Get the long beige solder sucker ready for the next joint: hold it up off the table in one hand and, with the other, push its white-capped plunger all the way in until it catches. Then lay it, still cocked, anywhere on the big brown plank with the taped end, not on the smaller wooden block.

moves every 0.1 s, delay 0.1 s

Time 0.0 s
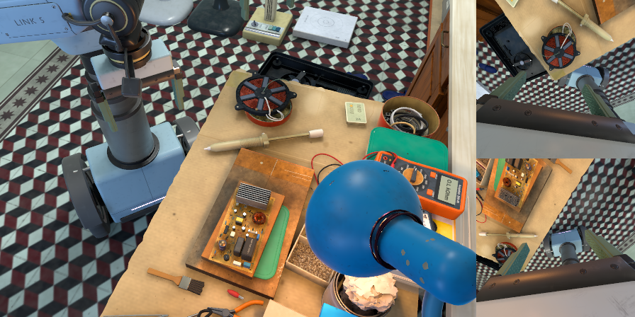C554 R458618363500600500410500457110e385575373 L515622452499600499410499456110e524580526

hold
L500510501500496500500
L500525502500489500500
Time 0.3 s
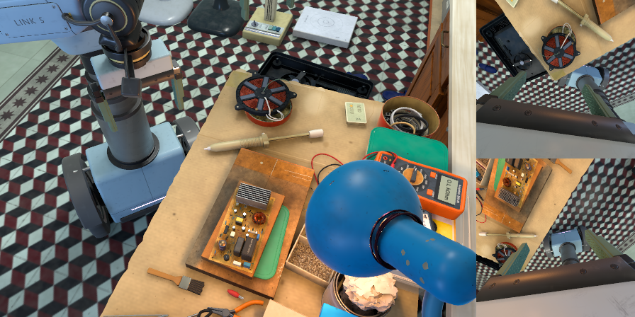C554 R458618363500600500410500457110e385575373 L515623452500600499411499455110e524580526

L501537502500484500500
L501541502500482500500
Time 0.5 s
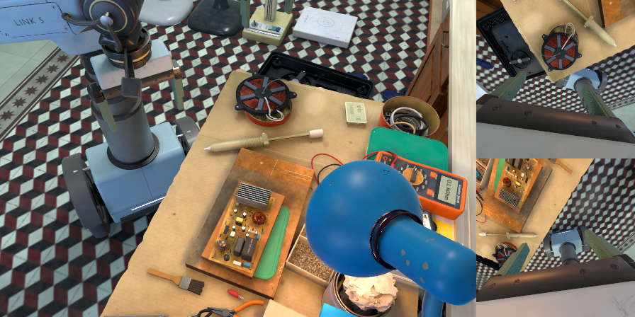C554 R458618363500600500410500457110e385575373 L515629453499600499416499446110e525583526

L500541502500481500500
L500541501500481499460
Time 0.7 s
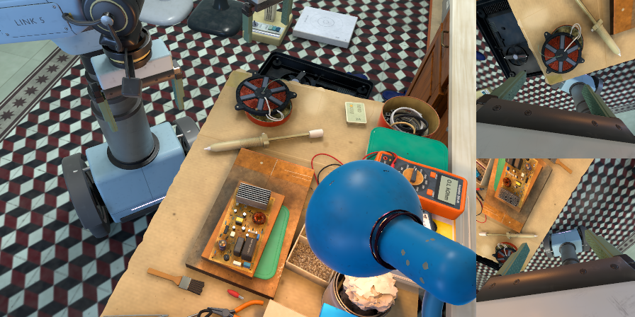C554 R458618363500600500410500457110e385575373 L515639453499600500424499435110e525585527

L499540495500482499460
L499538487500482500460
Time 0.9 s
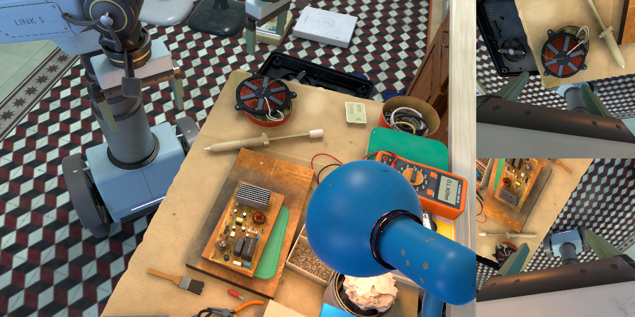C554 R458618363500600500410500457110e385575373 L515647453500600500434500425094e524584527

L499532479500482500460
L499523474500483500469e513576472
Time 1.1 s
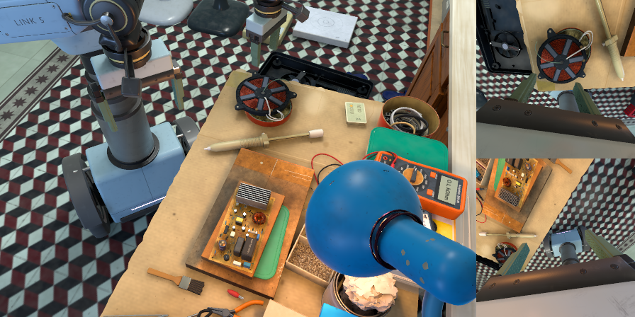C554 R458618363500600500410500457110e385575373 L515655450500600500444500417065e527591524

L498516469499484500500
L497511463499483499500e502559456
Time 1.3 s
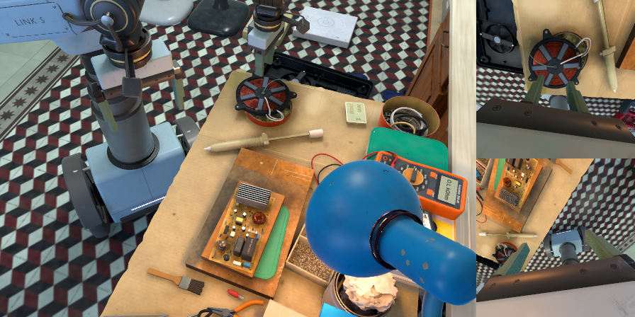C554 R458618363500600500410500456110e385575373 L515660443499600500455500411042e530608518

L496509460500482500500e501541452
L497507458500482500500e501523453
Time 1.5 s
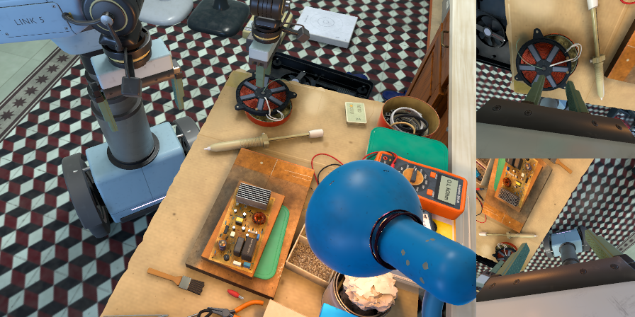C554 R458618363500600500410500457110e385575373 L514662435500600499468499405042e531621509

L497507459500482500500e500512456
L496508459500481500500e499506459
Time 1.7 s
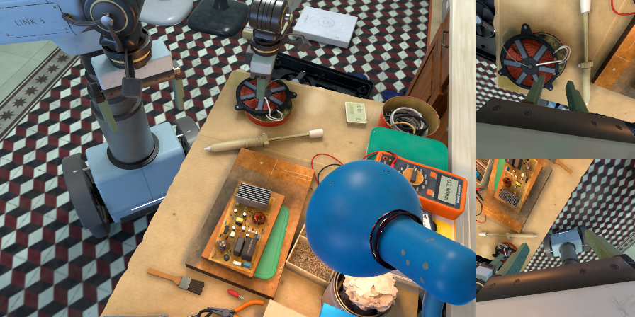C554 R458618363500600500410500457110e385575373 L513664426500600500481500402042e531627499

L497511460500481500500e498503462
L498516462499482499500e497501467
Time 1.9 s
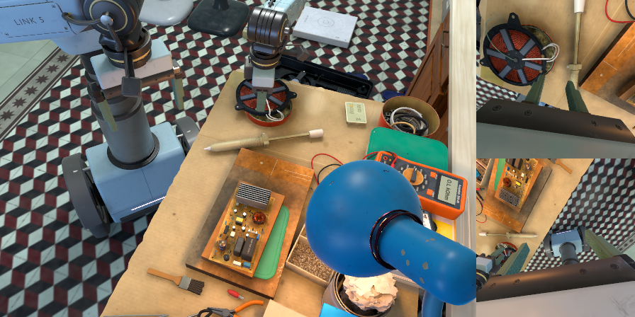C554 R458618363500600500410500457110e385575373 L512665417499600501495500400042e531629490

L498521468499483499500e495505473
L498526479499487500500e494509484
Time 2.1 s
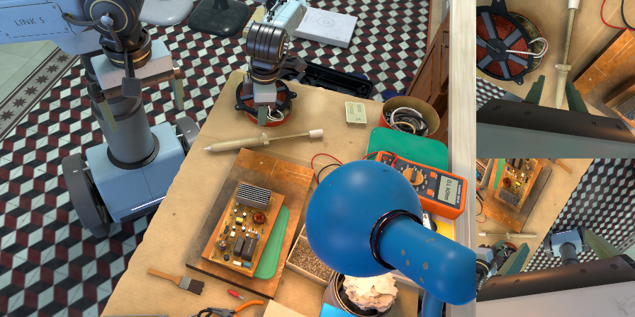C554 R458618363500600500410500457110e385575373 L512669409500600500508500400042e530629482

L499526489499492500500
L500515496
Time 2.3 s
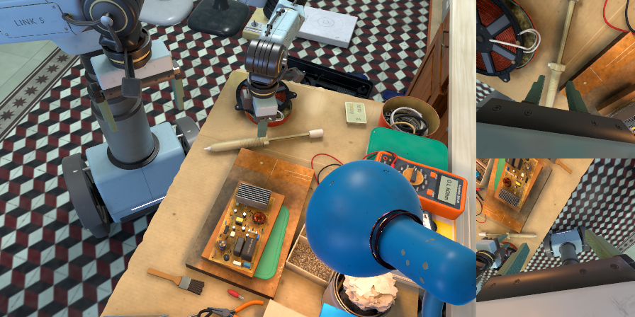C554 R458618363500600500410500456110e385575373 L511675405500600500517500401042e529631478

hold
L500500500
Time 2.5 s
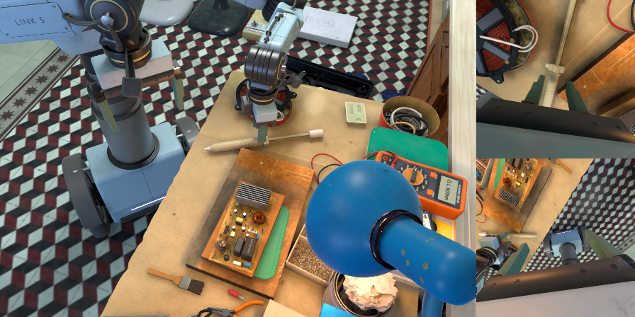C554 R458618363500600500410500457110e385575373 L511677405500600500519500402042e528632477

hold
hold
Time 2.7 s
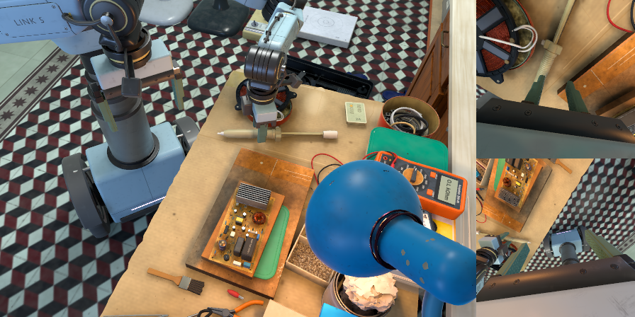C554 R458618363500600500410500457110e385575373 L511677405500600500518500402042e528632477

L507502507500505501500
L513506513501509501500
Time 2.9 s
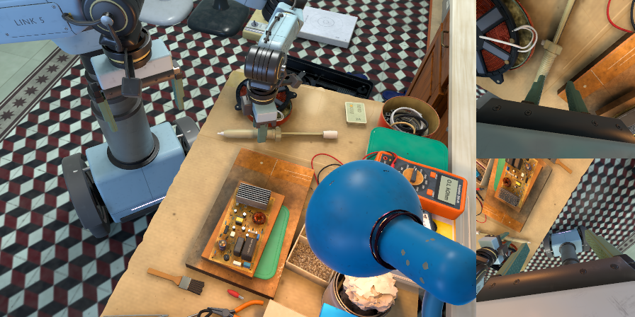C554 R458618363500600500410500457110e385575373 L511678405500600500517500402042e528632477

L511516512501507500500
L505525506500504500500
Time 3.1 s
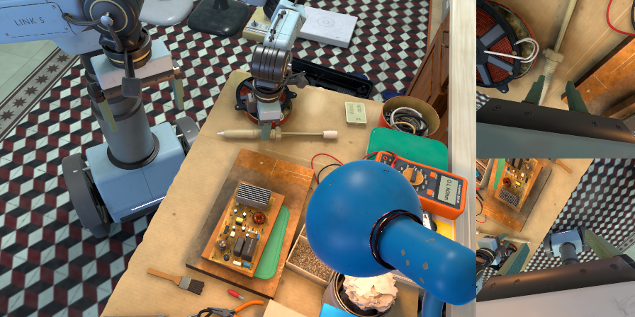C554 R458618363500600500410500457110e385575373 L515679408500600500511500401042e529632481

L502525502
R500500500 L501519501
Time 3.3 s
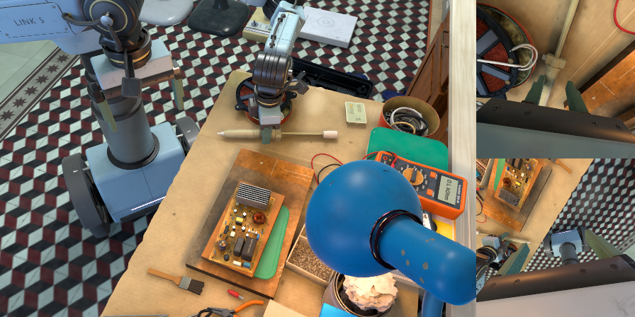C554 R458618363500600500410500457110e385575373 L515685409499600500508500400042e529633483

L500516500
hold
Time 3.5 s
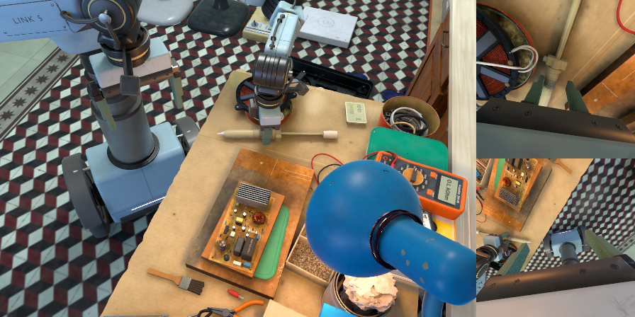C554 R458618364500600500410500456110e385575373 L515687409499600501508501400042e528633483

hold
hold
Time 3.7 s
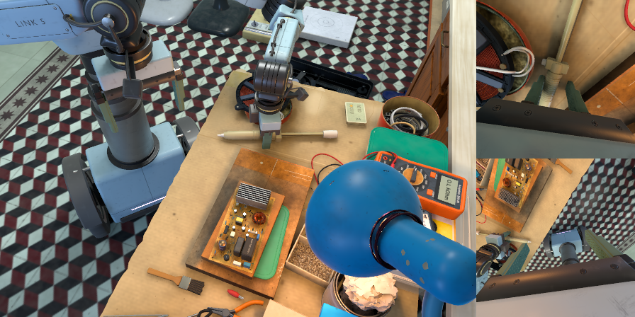C554 R458618363500600500410500457110e385575373 L515689409499600501508501400042e528635483

hold
hold
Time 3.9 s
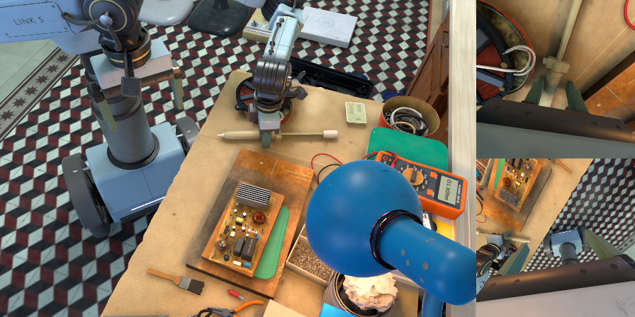C554 R458618363500600500410500457110e385575373 L515689409499600500508500400042e528635483

L500500500500500500460
L500500500500500500460
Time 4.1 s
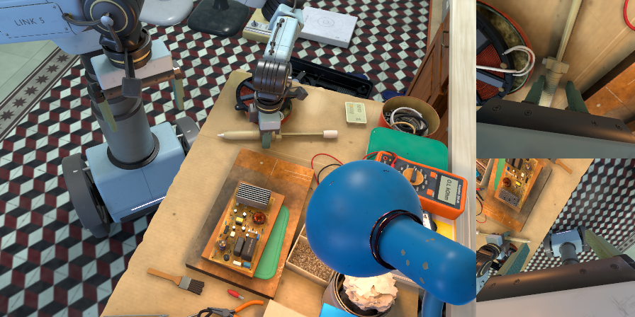C554 R458618363500600500410500457110e385575373 L515689409499600500508500400040e528635483

L500500500500500500467
hold
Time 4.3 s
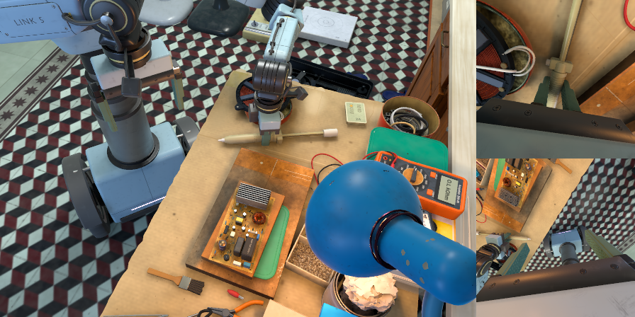C554 R458618363500600500410500457110e385575373 L515689409499600500508500400022e528635483

L500500500
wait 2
R498503503501502495500 L500486500
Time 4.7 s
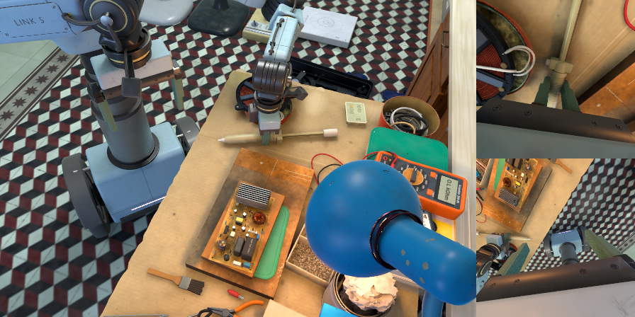C554 R458618363500600500410500457110e385575373 L515689409499600500508500400022e528635483

R496507507502503490500 L500472499
R493508508502503488500 L499461498500501500500
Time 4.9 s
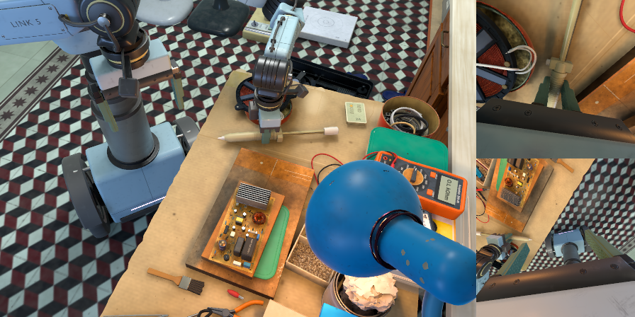C554 R458619364505600501409504458110e383575371 L515685409499600500508500400022e528634483

R495507508502503487500 L499458496500503500500
R495507508502504487500 L499456493500507500500
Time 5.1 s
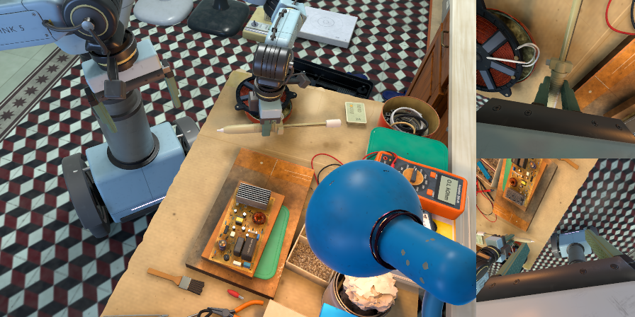C554 R456621366514599502409513460110e377577368 L515676408500600500507500400022e529631482

R494507508502504488500 L497457489500511500500e504480483
R495507508503503488500 L496461486500512500500e505474482
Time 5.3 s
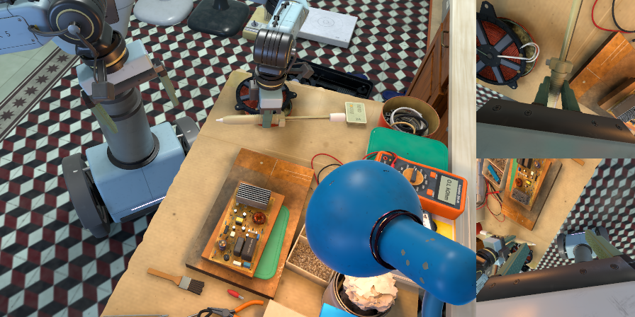C554 R455623368523597502410523463110e370579365 L515667407499600500501500400022e530629480

R495507508503503488500 L497467486500513500500e504472483
R495507508502504488500 L498480491500521500500e504475492
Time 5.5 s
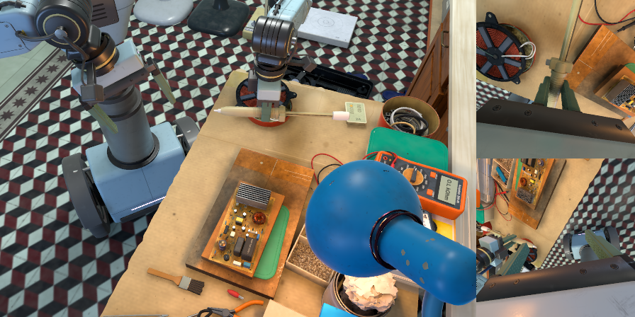C554 R454624370532595504411531466110e364581363 L514659404500600500492500400022e531623476

R495506508502504488500 L499493497500531500500e503484499
R495507509502503488500 L500500501500540500500e501494500
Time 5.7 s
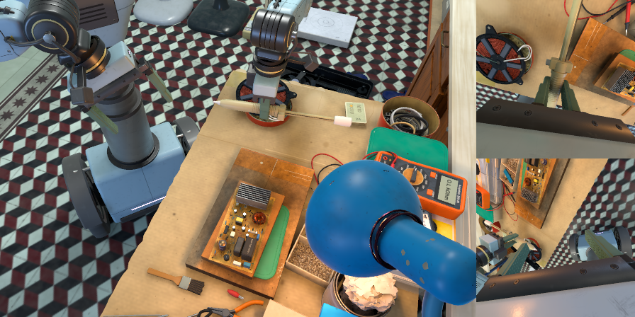C554 R453626371541591503414540469110e359583361 L514655402500600500473500404022e532617473

R495506508502503488460 L501500500500547500500
R494507507503504488460 L500500500500549500500
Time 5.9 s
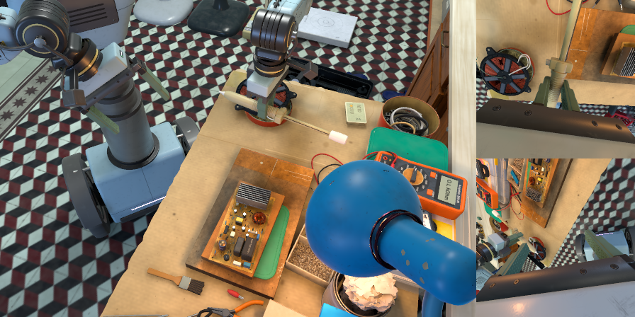C554 R452627373549587504417548471110e353586360 L514656402500600500444500417022e532616474

R494506507503504487460 L500500500500549500500
R494506508502503488460e476510499 L500500500500550500500
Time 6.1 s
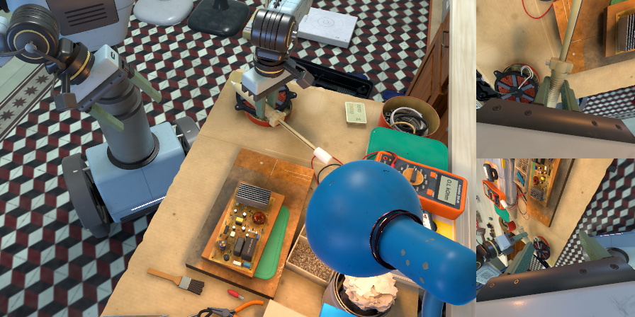C554 R451629375557582504421556475081e348589359 L514656402500600500418500443022e532616474

R494506508502503488460 L500500500500550500500
R494506508502504488460 L500500500500549500500
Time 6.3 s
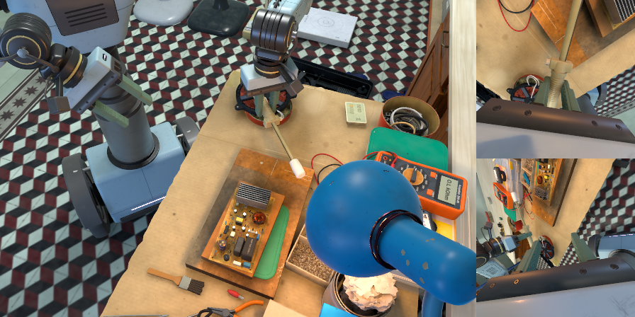C554 R450630376564576503426563478053e343592359 L514655402500600500403500477022e532616474

R494507507502504488460 L500500500500549500500e501495501
R495506507502503488469 L500500500500550500500
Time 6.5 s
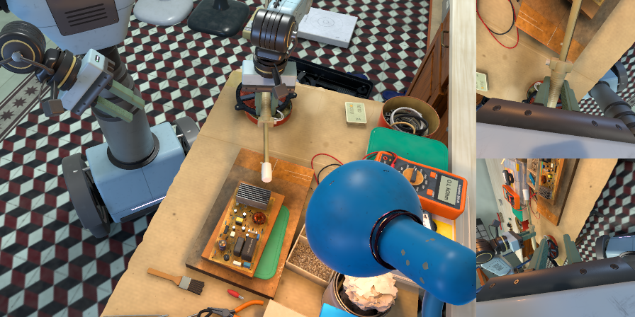C554 R448631378571570502431570481024e338595359 L514656402500600500401500513022e532615474

R496507508502503488500 L500499500500550500500
R497507508502503488500 L500500500500550500500
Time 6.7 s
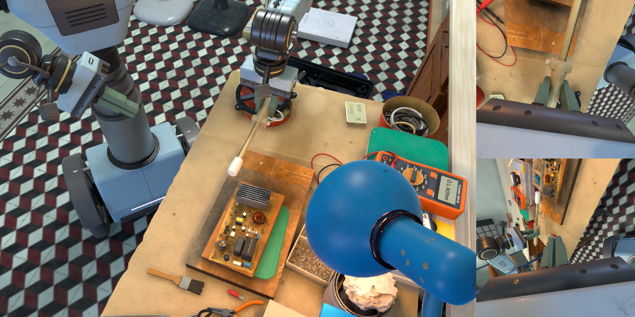C554 R447633380577563501438576483000e334599359 L514656402500600500413500549022e532614474

R498508508503504487500 L500500500500549500500
R501508507502504487500 L500500500500544500500
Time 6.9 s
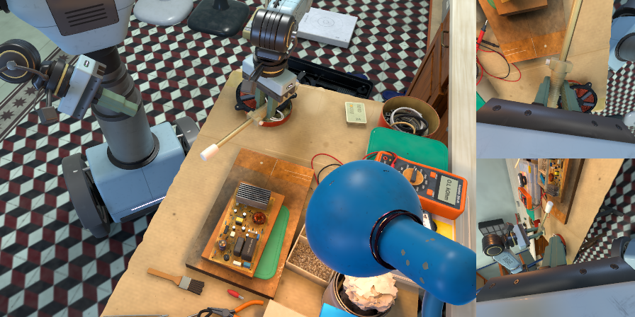C554 R447634381583556500445582486000e331604360 L514656402500600500436500577022e532614474

R504508506502503488500 L499500498500537501500
R507507505502503488500 L496501486499527505500
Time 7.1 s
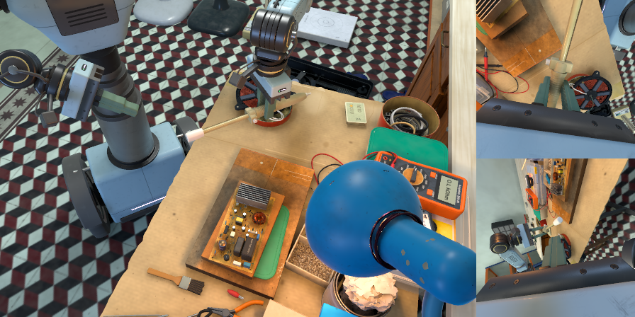C554 R447636383588548499452587489000e328611360 L513656402500600500463500593022e532614474

R509506503502504488500 L492501474498519510500
R512504502502504487500 L489501467498516512500
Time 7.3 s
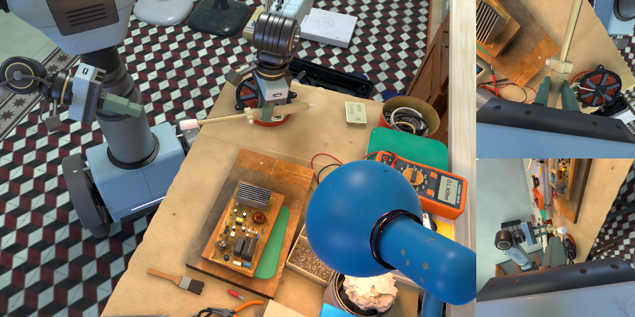C554 R449638384592540497460591491000e328618362 L512656398495600500480499598022e532614472

R513503500502504488500 L489501467499516511500
R515504500501503492500e510524506 L490501470500515511500
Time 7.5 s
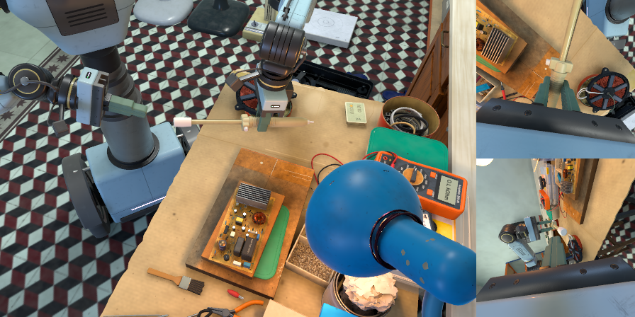C554 R452639385595531495468595494000e328626364 L510656391486599500492499600022e530615466

R515504499500501496500 L491501473500513510500
R510503500500500498500 L495501484500507506500
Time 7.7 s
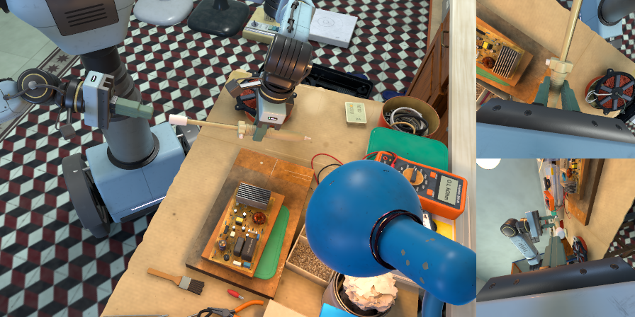C554 R455640385596527494473596495000e331632365 L508656385478597503503498600022e527616459

L498500495
L500499500
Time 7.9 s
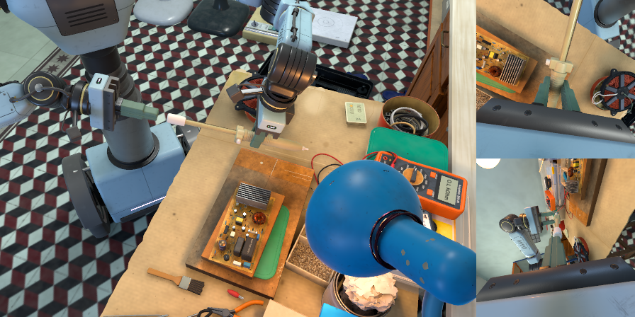C554 R456640384596526494474596495000e333634365 L507657382475597504508498600022e525616454

hold
R501500499 L500500500500501500500
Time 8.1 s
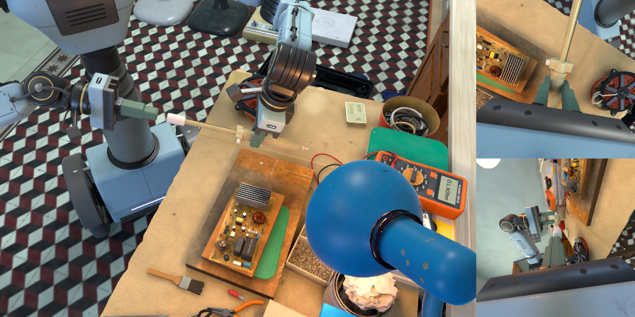C554 R456640385596526494474596495000e333634366 L507657382475597504507498600022e525616454

R508503500
R516507501
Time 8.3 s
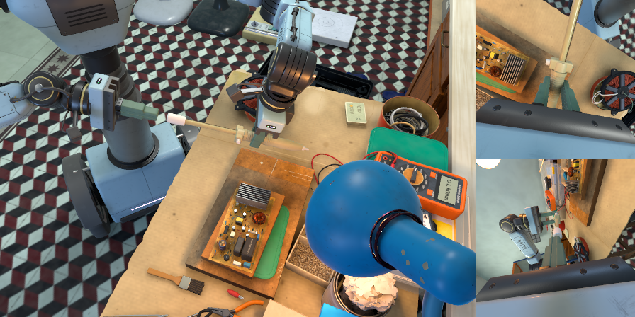C554 R457640384596526494474596495000e333634366 L507657382475597504508498600022e525616454

R523509500
R527508499
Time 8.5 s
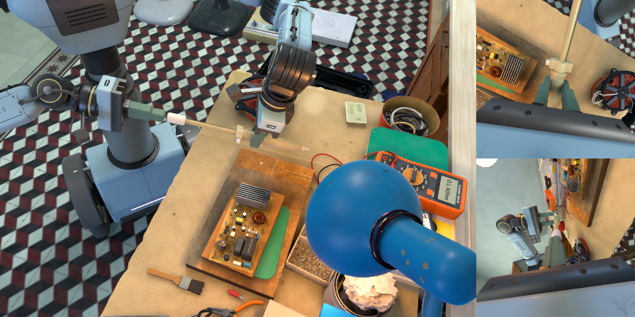C554 R461642385596526494474596495000e336635366 L507657382475597504508498600022e525616454

R530508498
R533509498e532503501
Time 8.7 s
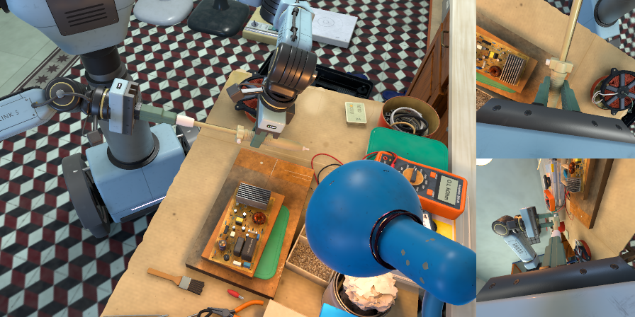C554 R467644384596526494474596495000e342637366 L507657382475597504508498600022e525616454

R535509498
R536509498
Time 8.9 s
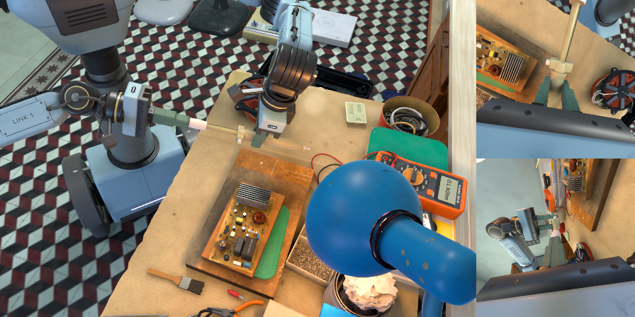C554 R474646384596526494474596495000e348638366 L508657382475597504508498600022e525616454

R534509498
R531508498
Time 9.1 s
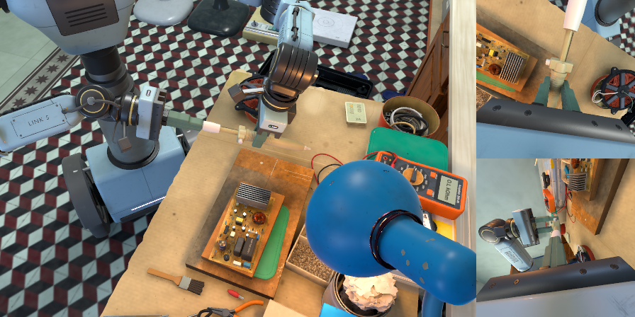C554 R481648383596526494474596495000e354639367 L508657382476597504508498600022e525616454

R526507499
R522506499
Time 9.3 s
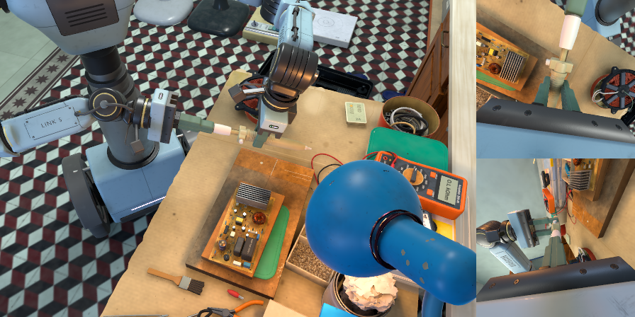C554 R486649383596526494474596494000e360640368 L508657382476597504507498600022e525616454

R517504499
R516503499
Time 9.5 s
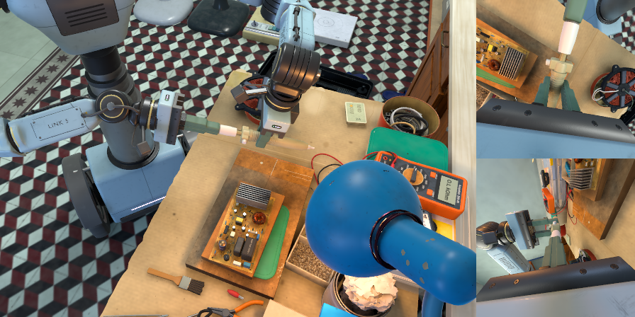C554 R488650383596526494474596494000e363640369 L510657382478597504506498600022e525616455

R514503499
R512503499
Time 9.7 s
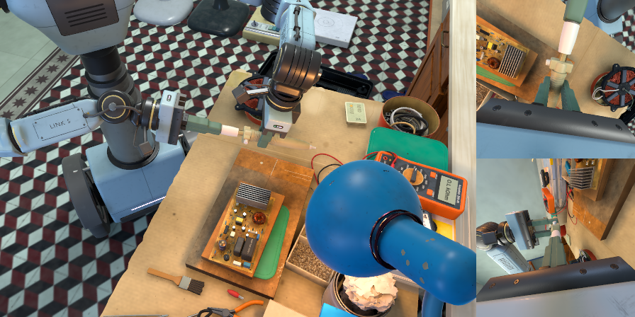C554 R489650383596526494474596495000e363640369 L511657383478598504506498600022e525616455

R505501499
R498499499e500498499
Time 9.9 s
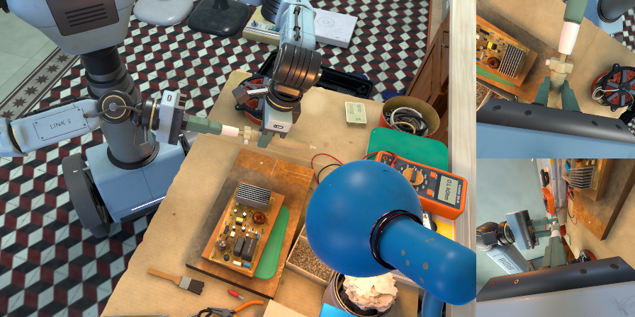C554 R489650383596526494474596495000e364640369 L511657382478598504506498600022e525616455

R491497500e492497497
R485496501e487497496
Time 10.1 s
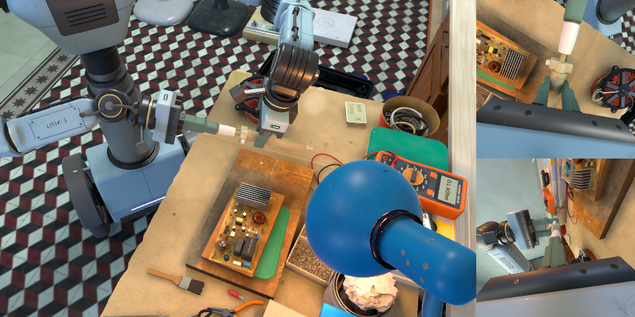C554 R487649383596526494474596495000e362640369 L509657382477597504507498600022e525616454

R484496501e486499497
R487496500
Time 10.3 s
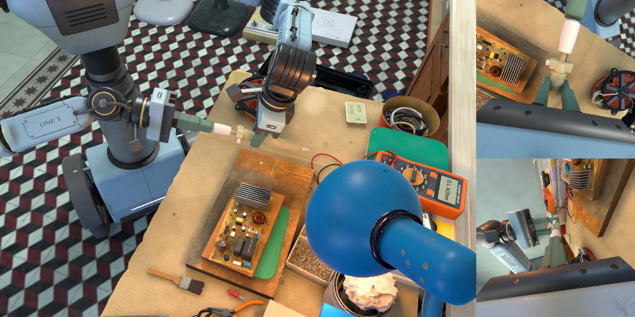C554 R483648383596526494474596495000e359639368 L507657382475597504508498600022e525616454

R493498500
hold
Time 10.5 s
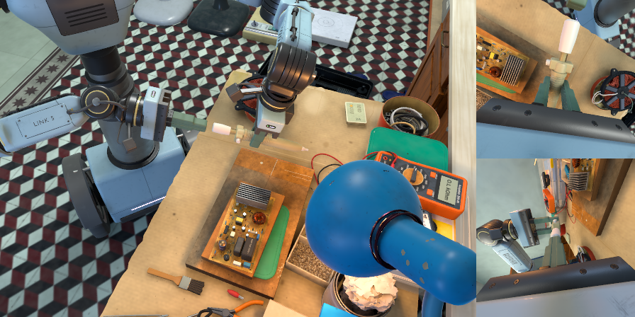C554 R481647383596526494474596495000e357639367 L507657382475597504508498600022e525616454

R499500500
hold
R497499500 L502501500500501499500
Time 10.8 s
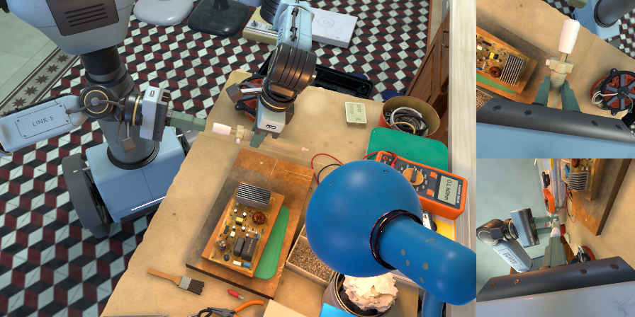C554 R481647383596526494474596495000e356639367 L507657382475597504508498600022e525616454

R484496501 L508509498498505495500
R471492501500500500540 L514518496497510490500e500499500
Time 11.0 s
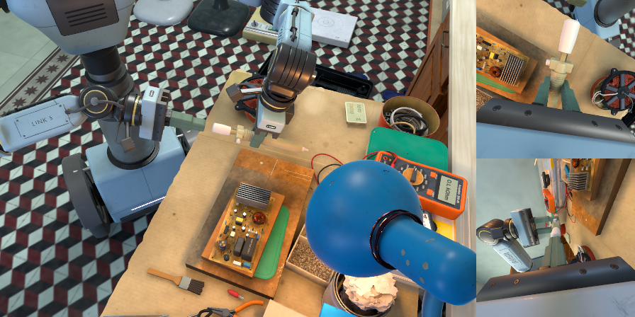C554 R480647384596526494474596495000e356639367 L507657382475597504509498600022e525616454

R467491502500500500540 L515524496497513488500
R471493502500500500540 L514525496496514488500
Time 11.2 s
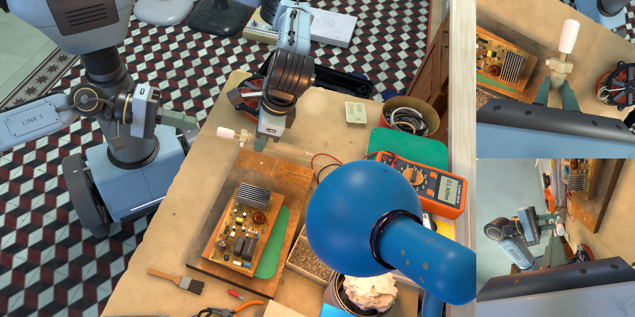C554 R474646384596526494474596495002e350639366 L510661381482598503516499599022e524616454

R483496502500500500529 L510529498496513488500
L507529499497510490500
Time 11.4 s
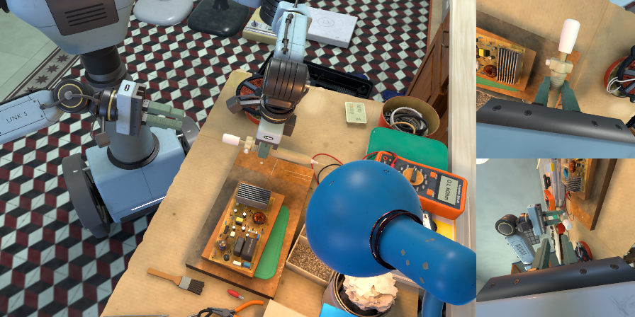C554 R468644384596526494474596495031e344638366 L513666380491600502526500596022e524617454

R500500500 L504531499498506494500
L501530499
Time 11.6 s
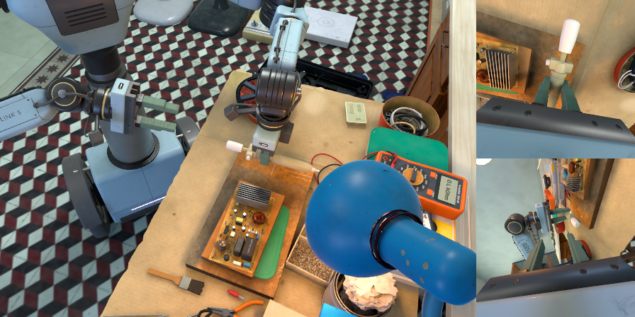C554 R466644385596526493474596495045e342638366 L514673380499600500534500594022e524620455

L500525500
L500517500
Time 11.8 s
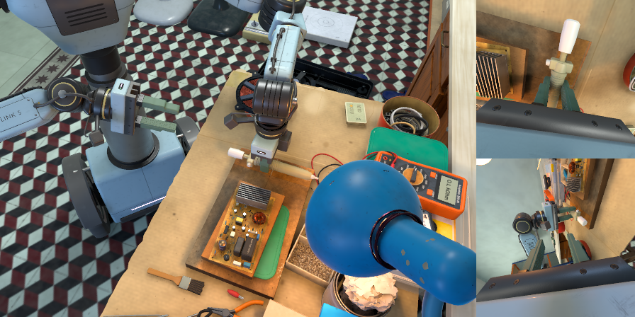C554 R466644384596526494474596495045e342638366 L515679380501600499536500593022e524622455

L500508500
L500502500
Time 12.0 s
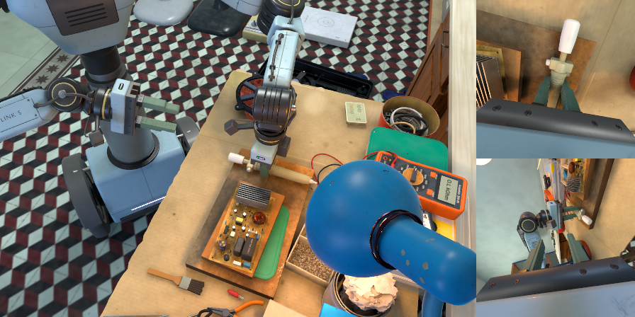C554 R466644384596526494474596495045e342638366 L515683380501600499536500593022e523624455

hold
hold
L500500500
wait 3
L500500500500500500523
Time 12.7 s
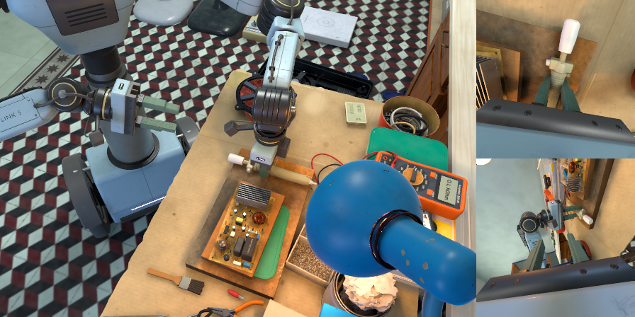C554 R466644384596526494474596495045e342638366 L515684380501600499536501593022e523624455

hold
hold
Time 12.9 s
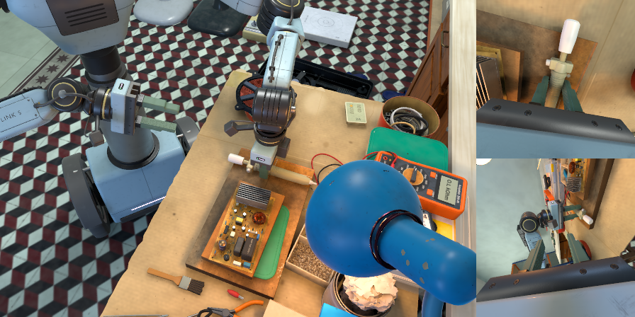C554 R466644384596526494474596495045e342638366 L515684380501600499536501593035e523624455

hold
L500494500
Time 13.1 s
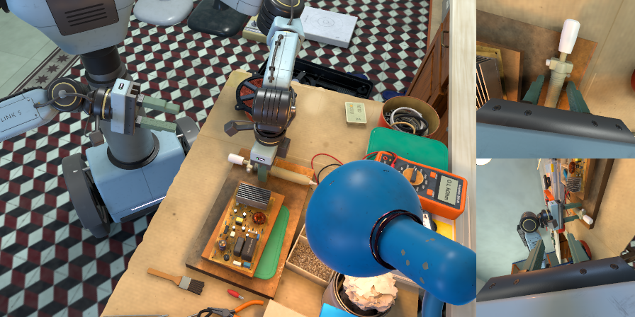C554 R466644384596526494474596495045e342638366 L515684380501600499536501593045e523624455

L500480500
L500466500
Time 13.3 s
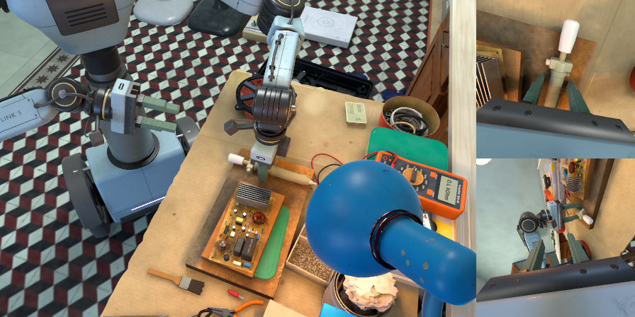C554 R466644384596526494474596495045e342638366 L515682380501600499536501593045e523624455

L499456500
L500453500
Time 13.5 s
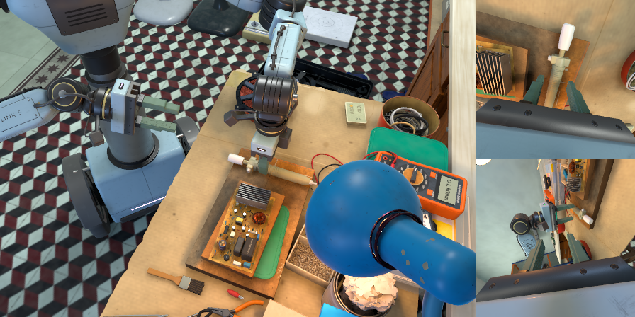C554 R466644384596526494474596495045e342638366 L515673380501600499536501593045e524621455

L500456500
L500467501
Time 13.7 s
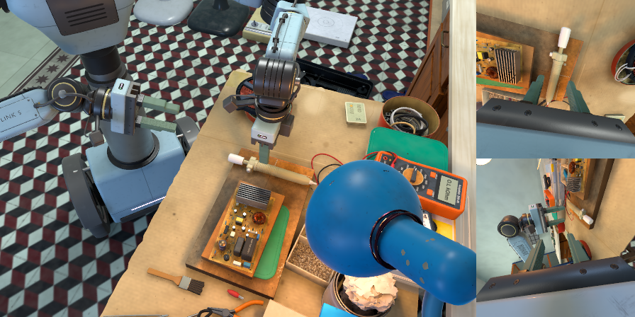C554 R466644384596526494474596495045e342638366 L515663380501600499536501593045e525617455

L500483501
hold
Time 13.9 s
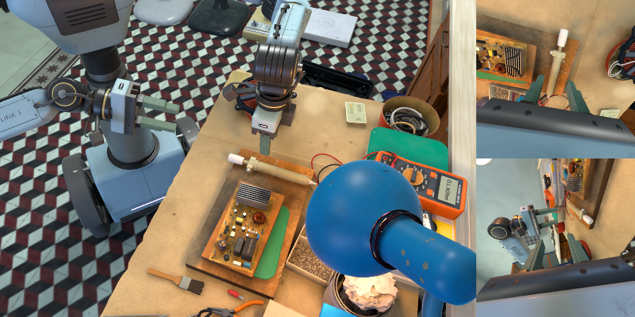C554 R466644384596526494474596495045e342638366 L515657380501600499536501593045e525614454

hold
hold
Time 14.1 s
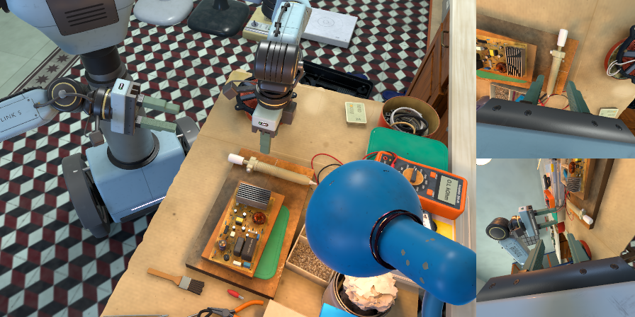C554 R466644384596526494474596495045e342638366 L515656380501600499536501593045e525613454

hold
hold
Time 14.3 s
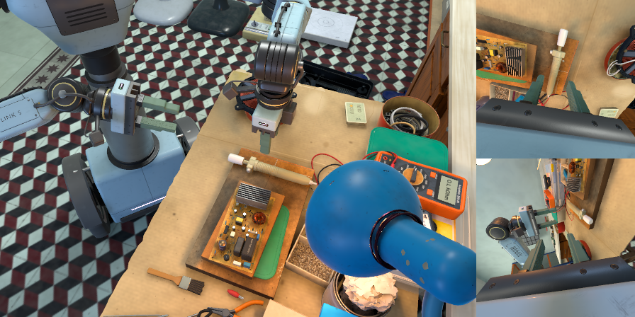C554 R466644384596526494474596495045e342638366 L515656380501600499536501593045e525614454

hold
hold
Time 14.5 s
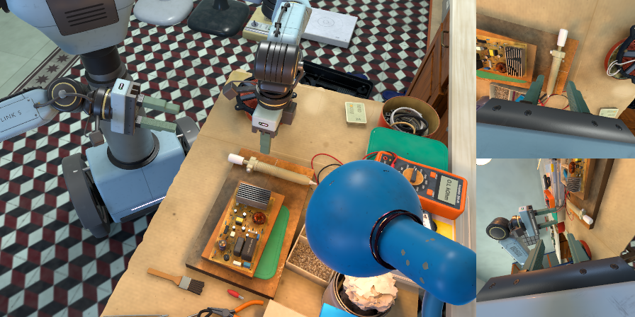C554 R466644384596526494474596495045e342638366 L515657380501600499536501593045e525614454

hold
hold
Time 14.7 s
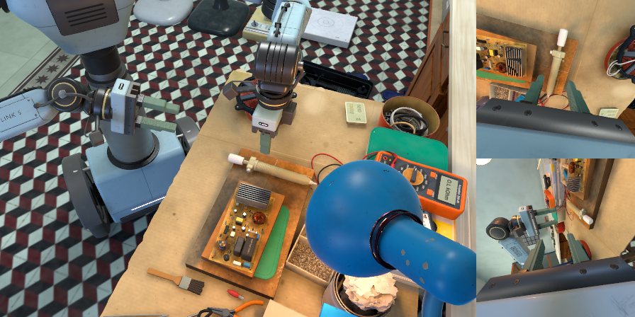C554 R466644384596526494474596495045e342638366 L515657380501600499536501593045e525614454

done
